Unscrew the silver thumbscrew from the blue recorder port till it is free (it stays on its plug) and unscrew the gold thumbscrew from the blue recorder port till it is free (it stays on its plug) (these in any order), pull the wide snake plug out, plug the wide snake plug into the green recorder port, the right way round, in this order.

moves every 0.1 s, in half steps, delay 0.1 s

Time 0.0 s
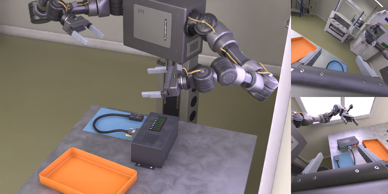C530 R452690698578542453454487412110e378691783 L504705633405520525517467593110e617715650

hold
L485488480500504498500
L463468450501510496500
L443450425501514494500
L434446417501516492500
L437448424501516492500
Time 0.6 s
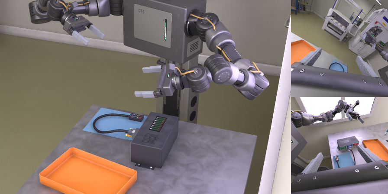C530 R452690697578542453454487412110e378691783 L495697620408523533524466591110e599706640

L445452433501514492500e385378460
L454456441501512492500e390364476
L463464448501508494500e396370494
L468470455501506496500e406382508
L479480466e429418512
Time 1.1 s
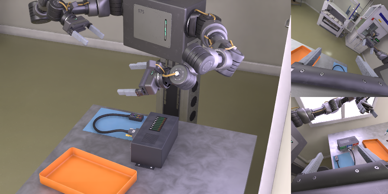C530 R452690698578542453454487412110e378691783 L485688607413526542531463587110e577681635

hold
L499498494498500498500
hold
hold
hold
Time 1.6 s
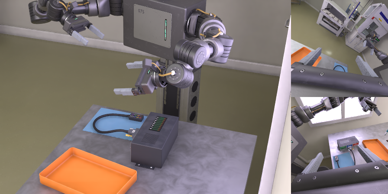C530 R452690697578542453454487412110e378691783 L483686604414527543532463587110e567670636

hold
hold
L502500500 B503500506
B511500521
L503502496 B520501539
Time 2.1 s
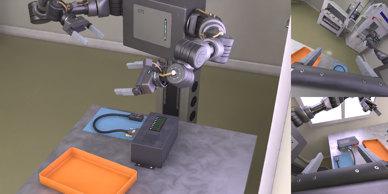C530 R453690695579541455456487411110e377691778 L486685603413528541530463588110e570670636

R501502490 L503506490 B527501552
B529501557
B527501552
B520501540
B510500521
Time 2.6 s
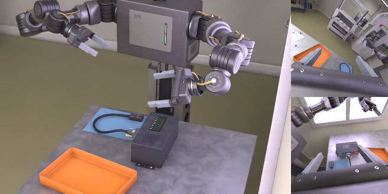C530 R463690669586542470473488405110e373691739 L513687584407527525513463592110e589670634

L497494510
R494498511 L493494509
hold
hold
hold
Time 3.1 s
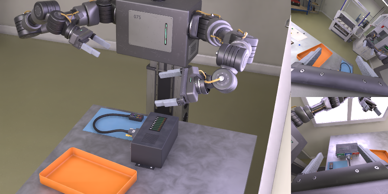C530 R463690670586541470473487404110e373691737 L513686585407528524513463592110e589670634

hold
R502498502
hold
hold
hold
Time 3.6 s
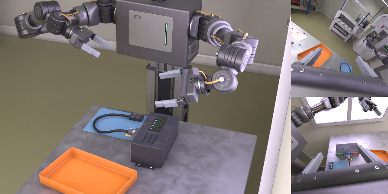C530 R463690670586541470473487404110e373691737 L513686585407528524513463592110e589670634

R504518486501500504500
R508538475505502507493
R510564459508502513500
R514584449512504516493
R517594444511504518500
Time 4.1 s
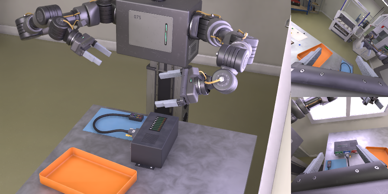C530 R465701663582549472473490404099e377691731 L513686585407528524513463592110e589670634

R518600446513504520495
R518600450511504520500
R517602456511506520495
R516604460511506520500
R517604464511504520496
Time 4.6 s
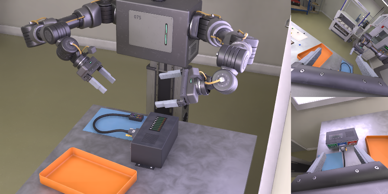C530 R470725651573564475471495404089e386695719 L513686584407528524513463592110e589670634

R519608470511504520500
R520606475511504520497
R517594482511504518500
R514578488508504513500
R509560493506504511500
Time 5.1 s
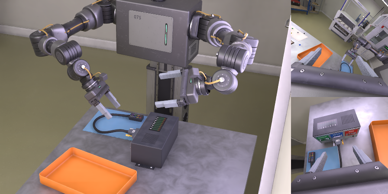C530 R474749645562576480469499405082e397700710 L514686584407527524513463592110e589670634

R507544497505502509500
R502522498
R502510500500500502497
R500502500500502500497
hold
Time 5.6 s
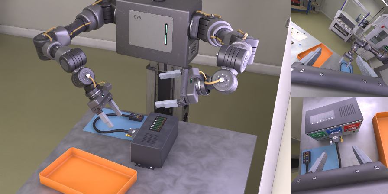C530 R475755644558579481468500405079e399702708 L514686584407527524513463592110e589670634

hold
hold
hold
R507510491514498502460
R515522484527496506460
R521528479535496507460
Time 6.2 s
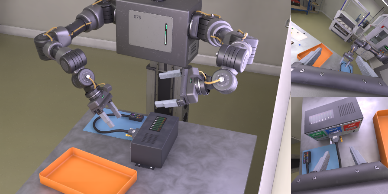C530 R476757643558581488469508405050e404700704 L513686585407528524513463592110e589670634

R523528479537496508465e603456435
R521528481537496508500e621452435
R519528483537496510486e651450438
R514526486531498509500e651468448
R510512485519498507500e632486467
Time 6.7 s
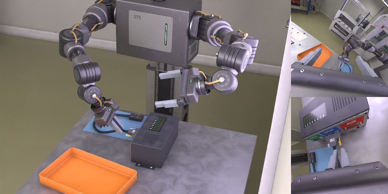C530 R481764639552584515471534411011e435690689 L513686584407528524513463592110e589670634

R504502488
R501498494502500500500
hold
R498500502
hold
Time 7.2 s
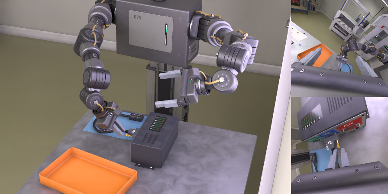C530 R481764637551584518471537412011e445690688 L513686585407528524513463592110e589670634

R504504501
R508514503
R509520505e492510501
R509518505e490508500
R508512503e492504501
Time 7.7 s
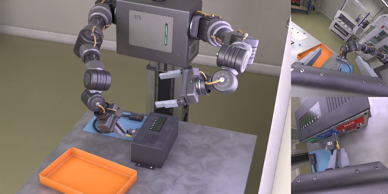C530 R483767638551584519471537412011e444691688 L513686584407527524513463592110e589670634

R506508503e496504499
R504506501e498504500
hold
hold
hold
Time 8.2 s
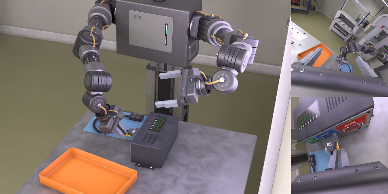C530 R484769638551584518471537412011e444692688 L514686584407527524513463592110e589670634

R500500500500500500489
hold
hold
hold
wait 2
R498504500493500505500
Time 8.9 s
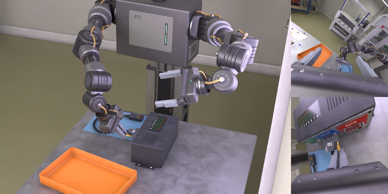C530 R484768639551584519471538412006e444692688 L514686585407527524513463592110e589670634

R498504500478500509500e416498518
R498502500464500513500
R498500498457500514500
R498500498457500514500
R498500498459500514500
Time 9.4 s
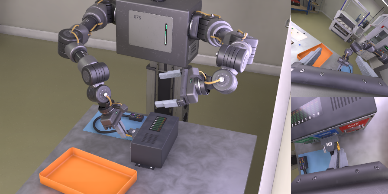C530 R484769638543590495468510406006e423692693 L513686585407528524513463592110e589670634

R498500498459500514500
R498500498459500514500
R498498498460498512500
R499498496460498512500
R499498496466500511510
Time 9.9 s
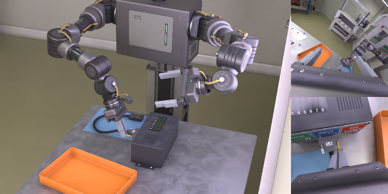C530 R484768638532588464469474408006e413694698 L514686584407527524513463592110e589670634

R498498498481500505505
hold
hold
R499496506
R495488507
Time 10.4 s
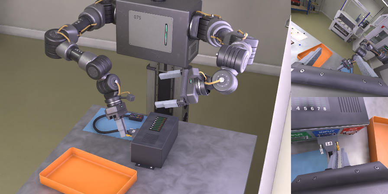C530 R484768637530585457470466411011e411695699 L513686584407527524513463592110e589670634

R492476511504500499500
R488468514512500498500
R493468519521500493500
R502478525532500489500
R510492530538500488500
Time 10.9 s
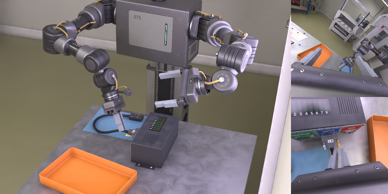C530 R482762641534588468469478408011e410690699 L513686585407527524513463592110e589670634

R514498530541500486500
R514504530541500486500
R514508530541500486500
R512510526538500488500
R509510520530500490500
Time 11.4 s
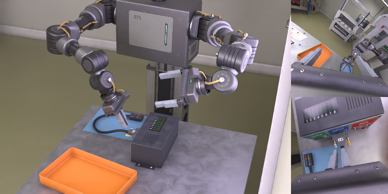C530 R485763648544590498468513406011e416690696 L513686584407528524513463592110e589670634

R506508513519500493500
hold
hold
hold
hold
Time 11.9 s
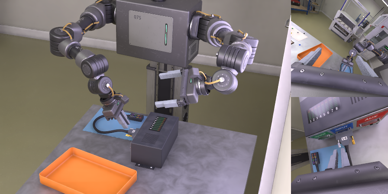C530 R486764650547588505468522408011e418691696 L513686584407528524513463592110e589670634

R504510501
R510518501
R510522501
R508516501
R506512501
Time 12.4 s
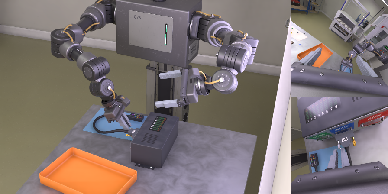C530 R487767650547588505468522408011e419693695 L514686584407527524513463592110e589670634

R504508501
R502504500
hold
R500500502500498500489
hold
R500500500
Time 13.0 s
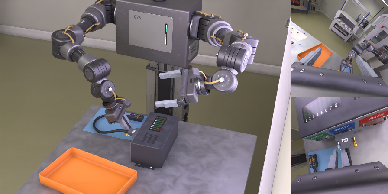C530 R488768650547588506469522408011e419694695 L513686584407527524513463592110e589670634

hold
R502500502498500500500
R502500500485500506500
R500500498470500510500
R500500498462500512500
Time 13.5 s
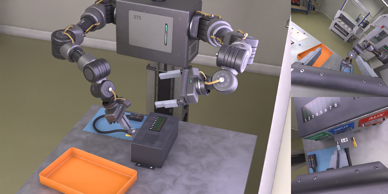C530 R488769650544590500468516406006e417694696 L513686584407527524513463592110e589670634

R500500498460500512500
R500500498459500514500
R500500498459498514500
R500500498459498514500
R500500498461498514500
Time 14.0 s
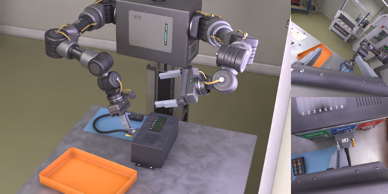C530 R487769649534589469468479407006e411695699 L513686585407527524513463592110e589670634

R500500500461500514500
R502500502464500513510
R502500502474500508505
hold
R500500500
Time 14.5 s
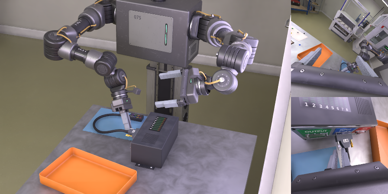C530 R488768649526579445471452417011e410698700 L514686584407527524513463592110e589670634

R500500502
R497494506
R494486511
R491474519507498497500
R489466519515500494540
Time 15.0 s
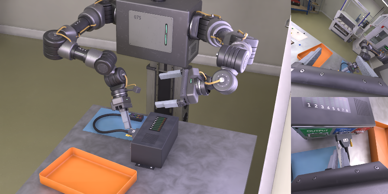C530 R487766651527580446472453417011e409696701 L514686584407527524513463592110e589670634

R493470503525500494540
R504482484533500495540
R510492471537502495540
R511496469539502496531
R511502469539502496500
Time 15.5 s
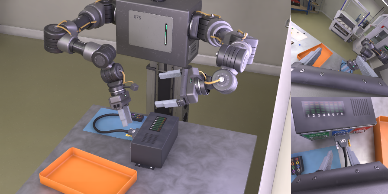C530 R487762648530590468469477408058e413688698 L514686584407527524513463592110e589670634

R510504471535502495500
R508508477529502496500
R506508485523500497500
R503506492512500498500
hold
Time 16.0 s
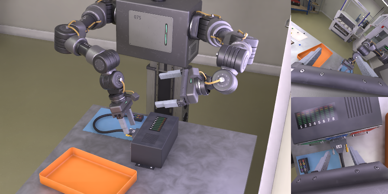C530 R489763642532594489468500405061e424687693 L514686584407527524513463592110e589670634

hold
hold
hold
R504514499
R507526495
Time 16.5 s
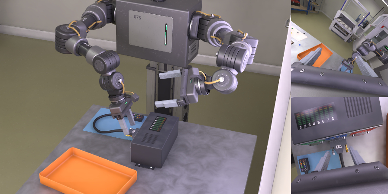C530 R489764642532594489468500405061e424688693 L514686584407527524513463592110e589670634

R502524488
R495512481
R494514483
R494526487
R494538487
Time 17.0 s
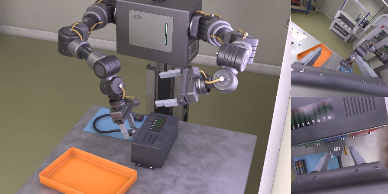C530 R490769641533594490469501405062e427691692 L514685585407527524513463592110e589670634

R494542487
R494542487
R494538489
R496526497
R501514508
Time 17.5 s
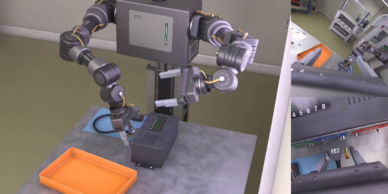C530 R490777641533594490469500405062e427696692 L514686585407527524513463592110e589670634

R503504519
R508498526
R507484521
R506472513
R506462513
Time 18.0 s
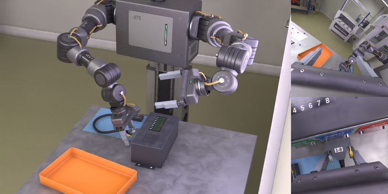C530 R490776643532594489467500405063e425695693 L513687583407527524513463592110e589670634

R506460513
R506458513
R506460511
R504470503
R499484492
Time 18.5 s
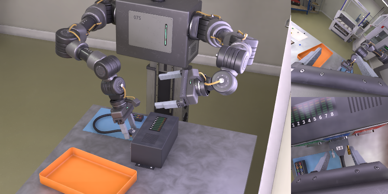C530 R490768643532594489467500406062e424690693 L513686584407527524513463592110e589670634

R497494481
R492500474
R493514481
R494526487
R494536489
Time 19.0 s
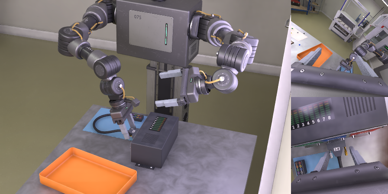C530 R490769641533594490469501405063e427691692 L514686585407527524513463592110e589670634

R494540487
R494542487
R494540489
R496526497
R501514508
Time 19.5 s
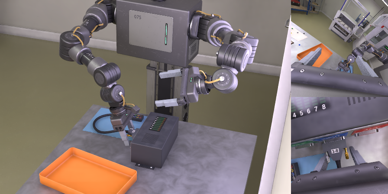C530 R490777641533594490469500405062e427696692 L514686585407527524513463592110e589670634

R505506519
R508500526
R507486521
R504472515
R506462513
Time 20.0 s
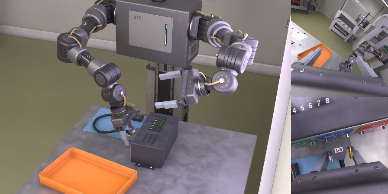C530 R490776643532594489467500405063e425695693 L513687583407527524513463592110e589670634

R506458513
R506458513
R506460511
R504472503
R499484492
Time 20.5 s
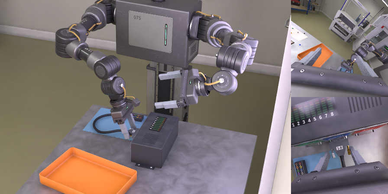C530 R490768643532594489467500406062e424690693 L513686584407527524513463592110e589670634

R497494481
R492500474
R493514481
R494526487
R496536487
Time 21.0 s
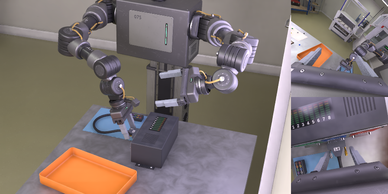C530 R490769641533594490469501405063e427690692 L514686585407527524513463592110e589670634

R494542487
R494542487
R494540489
R491526493
R490516500
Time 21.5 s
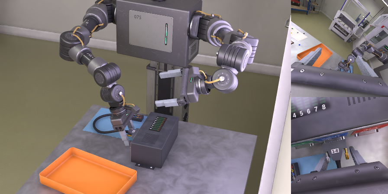C530 R490777641533594490469501405062e427696692 L514686585407527524513463592110e589670634

R491506505
R497504510
R508500517
R515496522
R511484518
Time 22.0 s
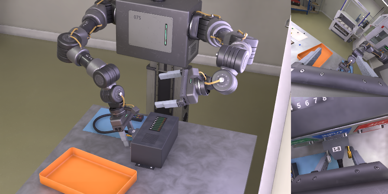C530 R490778643532594489468500405062e425696693 L513686584407527524513463592110e589670634

R508472511
R508464511
R508458513
R506458513
R506462511
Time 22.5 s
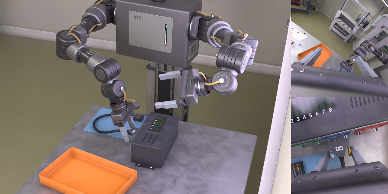C530 R490771643532594489467500406063e424692693 L513686584407527524513463592110e589670634

R503472509
R497484506
R496492499
R495496495
R497498495
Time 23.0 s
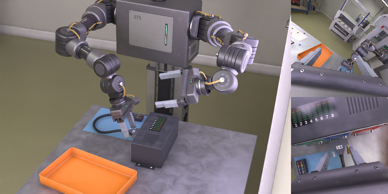C530 R489767643532594489468500405061e424690693 L514686585407527524513463592110e589670634

hold
hold
hold
R500500500
R499500494
R499500482
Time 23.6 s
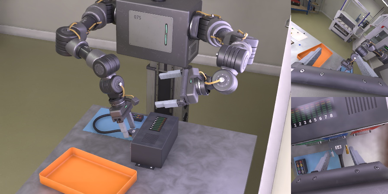C530 R489767643532594489468500405061e424689693 L514686584407527524513463592110e589670634

R499506478
R500518484
R500530486
R498540486
R496544487
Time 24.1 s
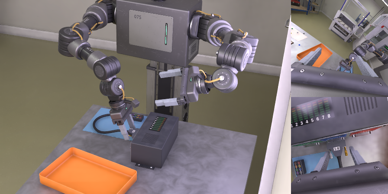C530 R490771641533594491469501405063e427692692 L514685585407528524513463592110e589670634

R496540487
R493530491
R492518497
R491508503
R495502507
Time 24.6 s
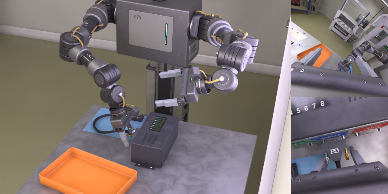C530 R489778641533594489469500405062e426696692 L514686585407527524513463592110e589670634

R502500514
R511500522
R513492520
R510480514
R508466511
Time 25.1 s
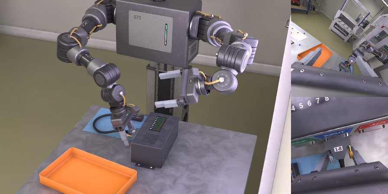C530 R490777644532594489467500405062e425696693 L513686584407528524513463592110e589670634

R508460511
R508458513
R508458513
R504466511
R499480506
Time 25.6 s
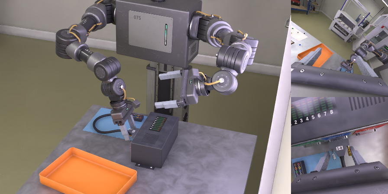C530 R490770643532594488467500406063e424691693 L513686584407527524513463592110e589670634

R496494501
R494498497
R495498495
R497500493
hold
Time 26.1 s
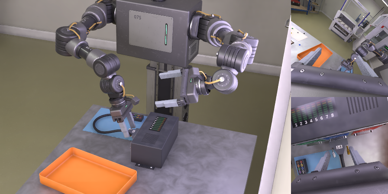C530 R489767643532594489468500405061e424689693 L514686585407527524513463592110e589670634

hold
hold
R517504496496500487503
R530510490491500476500
R532514491492500474500
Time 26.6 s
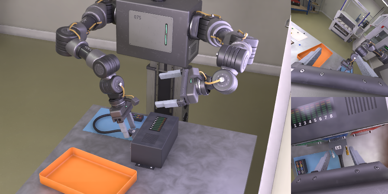C530 R491768642537592488468500405061e422693694 L514686585407527524513463592110e589670634

R524510491493500481500
R515506496496500487500
R506502499
hold
R500498500500500500460
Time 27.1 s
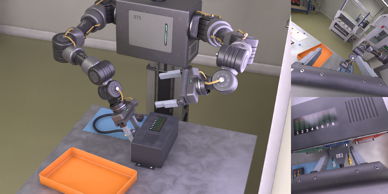C530 R495770641548586484468500405064e420698695 L514686584407527524513463592110e589670634

R498500500500500500460
R500500500500500500460
R500500500500500500460
R500500500500500500490
R500500500500500500490
R500500500500500500490
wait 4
R493500503
R489500504
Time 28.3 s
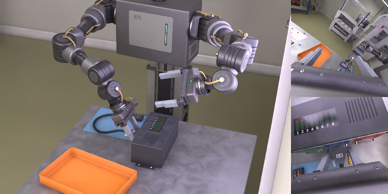C530 R495770640548586484468500405054e420698695 L514686584407527524513463592110e589670634

R485500504500494500500
R485498506500492502500
R485498506500502502500
R485498508502512502500
R483498508502504500500 L493498503
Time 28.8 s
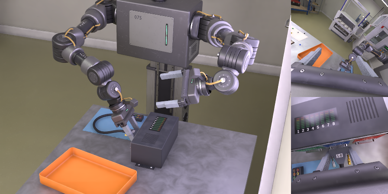C530 R495770640548586484469500405054e419698696 L514686584407527524513463592110e589670634

R481498505502492502500
R481498507500496502500
R481498507500508502500
R478498509500506502500
R481498507502498502500 L495496505
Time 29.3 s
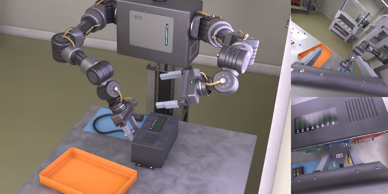C530 R494770641548586483467500406054e417698696 L514686584407527524513463592110e589670634

R490498502 L497498504
R498500500
R502502500 L507502497
R502500500 L504500501
hold
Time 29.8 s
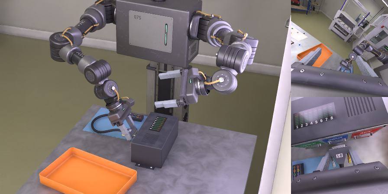C530 R492770641547587485469500405054e417697696 L514686584407527524513463592110e589670634

hold
R498500502 L498500500
hold
hold
hold
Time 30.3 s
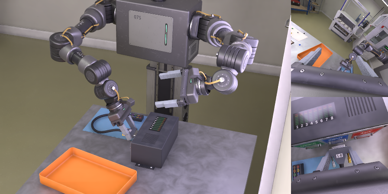C530 R492770642547587485469500405054e417697696 L514686584407527524513463592110e589670634

hold
R500498502
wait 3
R500498514
R502498529
R507500546
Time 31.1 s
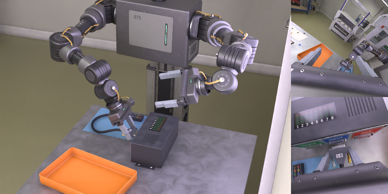C530 R492770643547587484469500405054e415698697 L514686584407527524513463592110e589670634

R516500557
R520498558
R521498552
R518500541
R517500533
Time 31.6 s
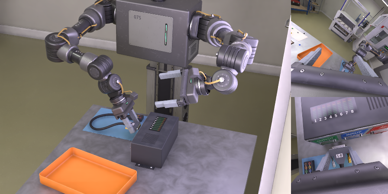C530 R495770655547587484469500405054e412700699 L514686584407527524513463592110e589670634

R515500522
R514500514
R509500507
hold
hold
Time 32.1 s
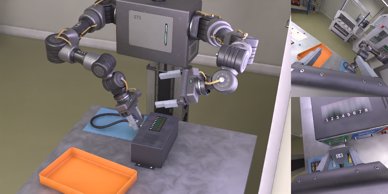C530 R498770660547587485469500405054e412700699 L514686584407527524513463592110e589670634

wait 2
R500498500500502500500
hold
R504498499
R507500497
R507500497
R506500499
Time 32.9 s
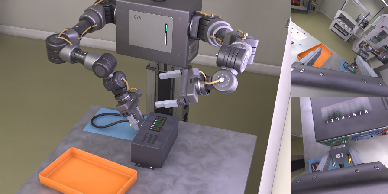C530 R499770659547587484468500405054e413700699 L514686584407527524513463592110e589670634

R508500499
R513498496500498500500
R515498494500492500500
R517498494498496498500
R519498495498510498500
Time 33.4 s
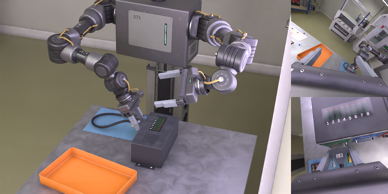C530 R500770659547587486471500404054e415700698 L513686585407528524513463592110e589670634

R519498495498510498500
R519498493500496498500 L504500499
R519498493 L506500499
R521498493498504498500
hold
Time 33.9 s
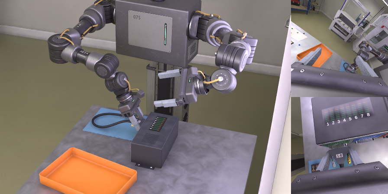C530 R501770659546587485469500405054e416700697 L513686585407528524513463592110e589670634

R521498493499498496500
L505502497
R521498493499504496500 L505502497
hold
R519498493498496498500
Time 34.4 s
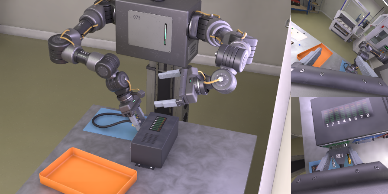C530 R501770658546587484467500406054e416700697 L513686585407528524513463592110e589670634

hold
R519498495498502498500
R517498494499506496500
R517498494499500496500
R517498494498496498500
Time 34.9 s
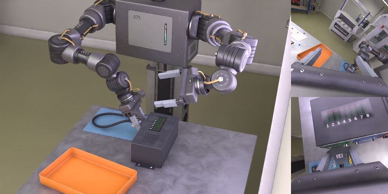C530 R502770658547587484468500405054e416700697 L513686585407528524513463592110e589670634

R517498494498498498500
R517498494498500498500
hold
R513498496500500498500
R506498499
R500498500500498500500
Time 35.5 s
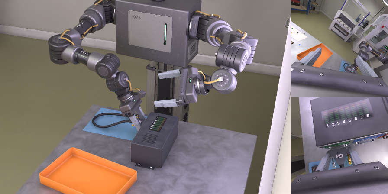C530 R502770658547587484468500405054e416700697 L513686585407528524513463592110e589670634

R493498503
hold
R493498503
R491498503500500500500 L495498503
hold
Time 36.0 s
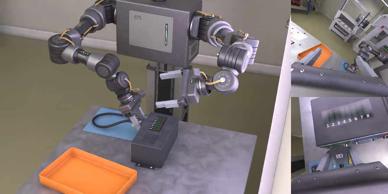C530 R502770658547587484468500405054e415700697 L514686584407527524513463592110e590670634

hold
R496498501
R498498502500500500510
hold
R498498500 L500500500
R500498500 L502500500
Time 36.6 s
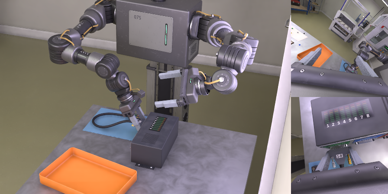C530 R501770658547587484468500405064e415700698 L513686585407527524513463592110e589670634

hold
hold
hold
hold
R487500504503500509497
R478500509505500519500
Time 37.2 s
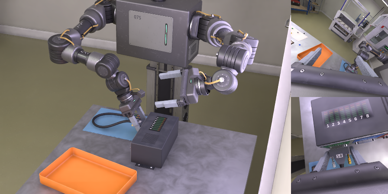C530 R501770658547587484468500405064e416700697 L513686584407527524513463592110e589670634

R472500510509500524500
R476500513509500524500
R485500518
R498500524
R501508518
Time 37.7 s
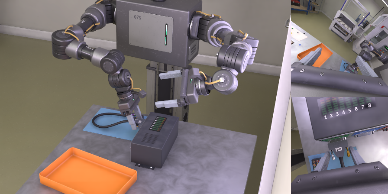C530 R497769661533594488468500405062e419694695 L514686584407527524513463592110e589670634

R502518516
R502524514
R504522515
R504504515
R504486515
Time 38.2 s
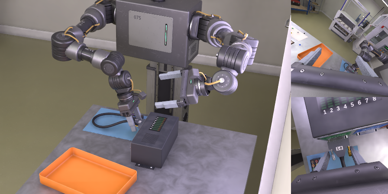C530 R496772661533594488468499405063e419696695 L513686584407527524513463592110e589670634

R504472515
R504464513
R500472510
R497486506
R496496499
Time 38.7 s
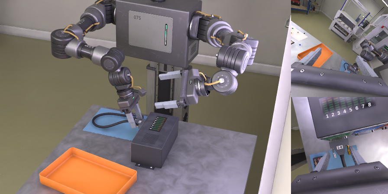C530 R496768662532594488468499405062e419692695 L513686584407527524513463592110e589670634

R497498495
R497498493
hold
hold
R500500500
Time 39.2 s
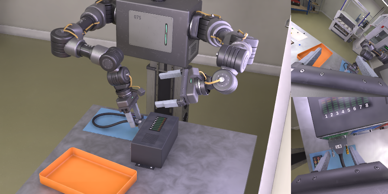C530 R495767661533594489468500405061e419692695 L513686584407527524513463592110e589670634

hold
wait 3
R502500498
hold
hold
hold
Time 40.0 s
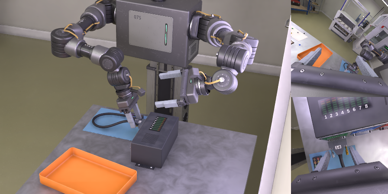C530 R495767660533594489468500405061e419692695 L514686584407527524513463592110e589670634

R493486503500500500507
R485470506500500500519
R476448509
R470432512500500500540
R461414514500500502530
R457406516
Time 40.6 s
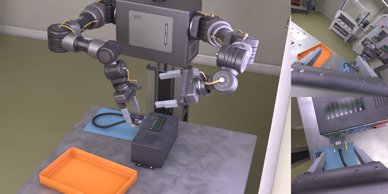C530 R491757662533594489468500405101e413683698 L514686584407527524513463592110e589670634

R457414516e463422529
R464430513e470430528
R478460509e483456518
R491484503e491482509
hold
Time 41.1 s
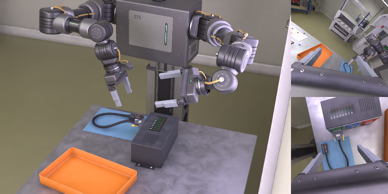C530 R482740665532594489468499405110e407670703 L513686585407528524513463592110e589670634

hold
hold
R500500502
hold
hold
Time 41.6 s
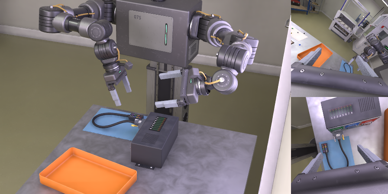C530 R482740665532594489468500405110e407670703 L514686585407527524513463592110e589670634

hold
hold
hold
hold
hold
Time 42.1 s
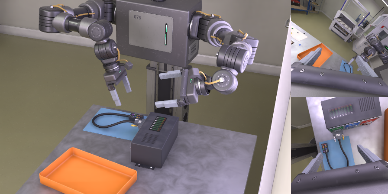C530 R482740665532594489468500405110e407670703 L514686584407527524513463592110e589670634

hold
hold
hold
hold
hold
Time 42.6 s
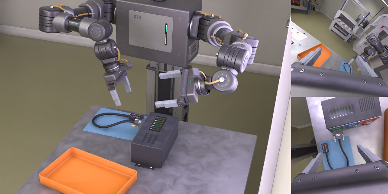C530 R482740665532594489468500405110e407670703 L514686584407527524513463592110e589670634

done
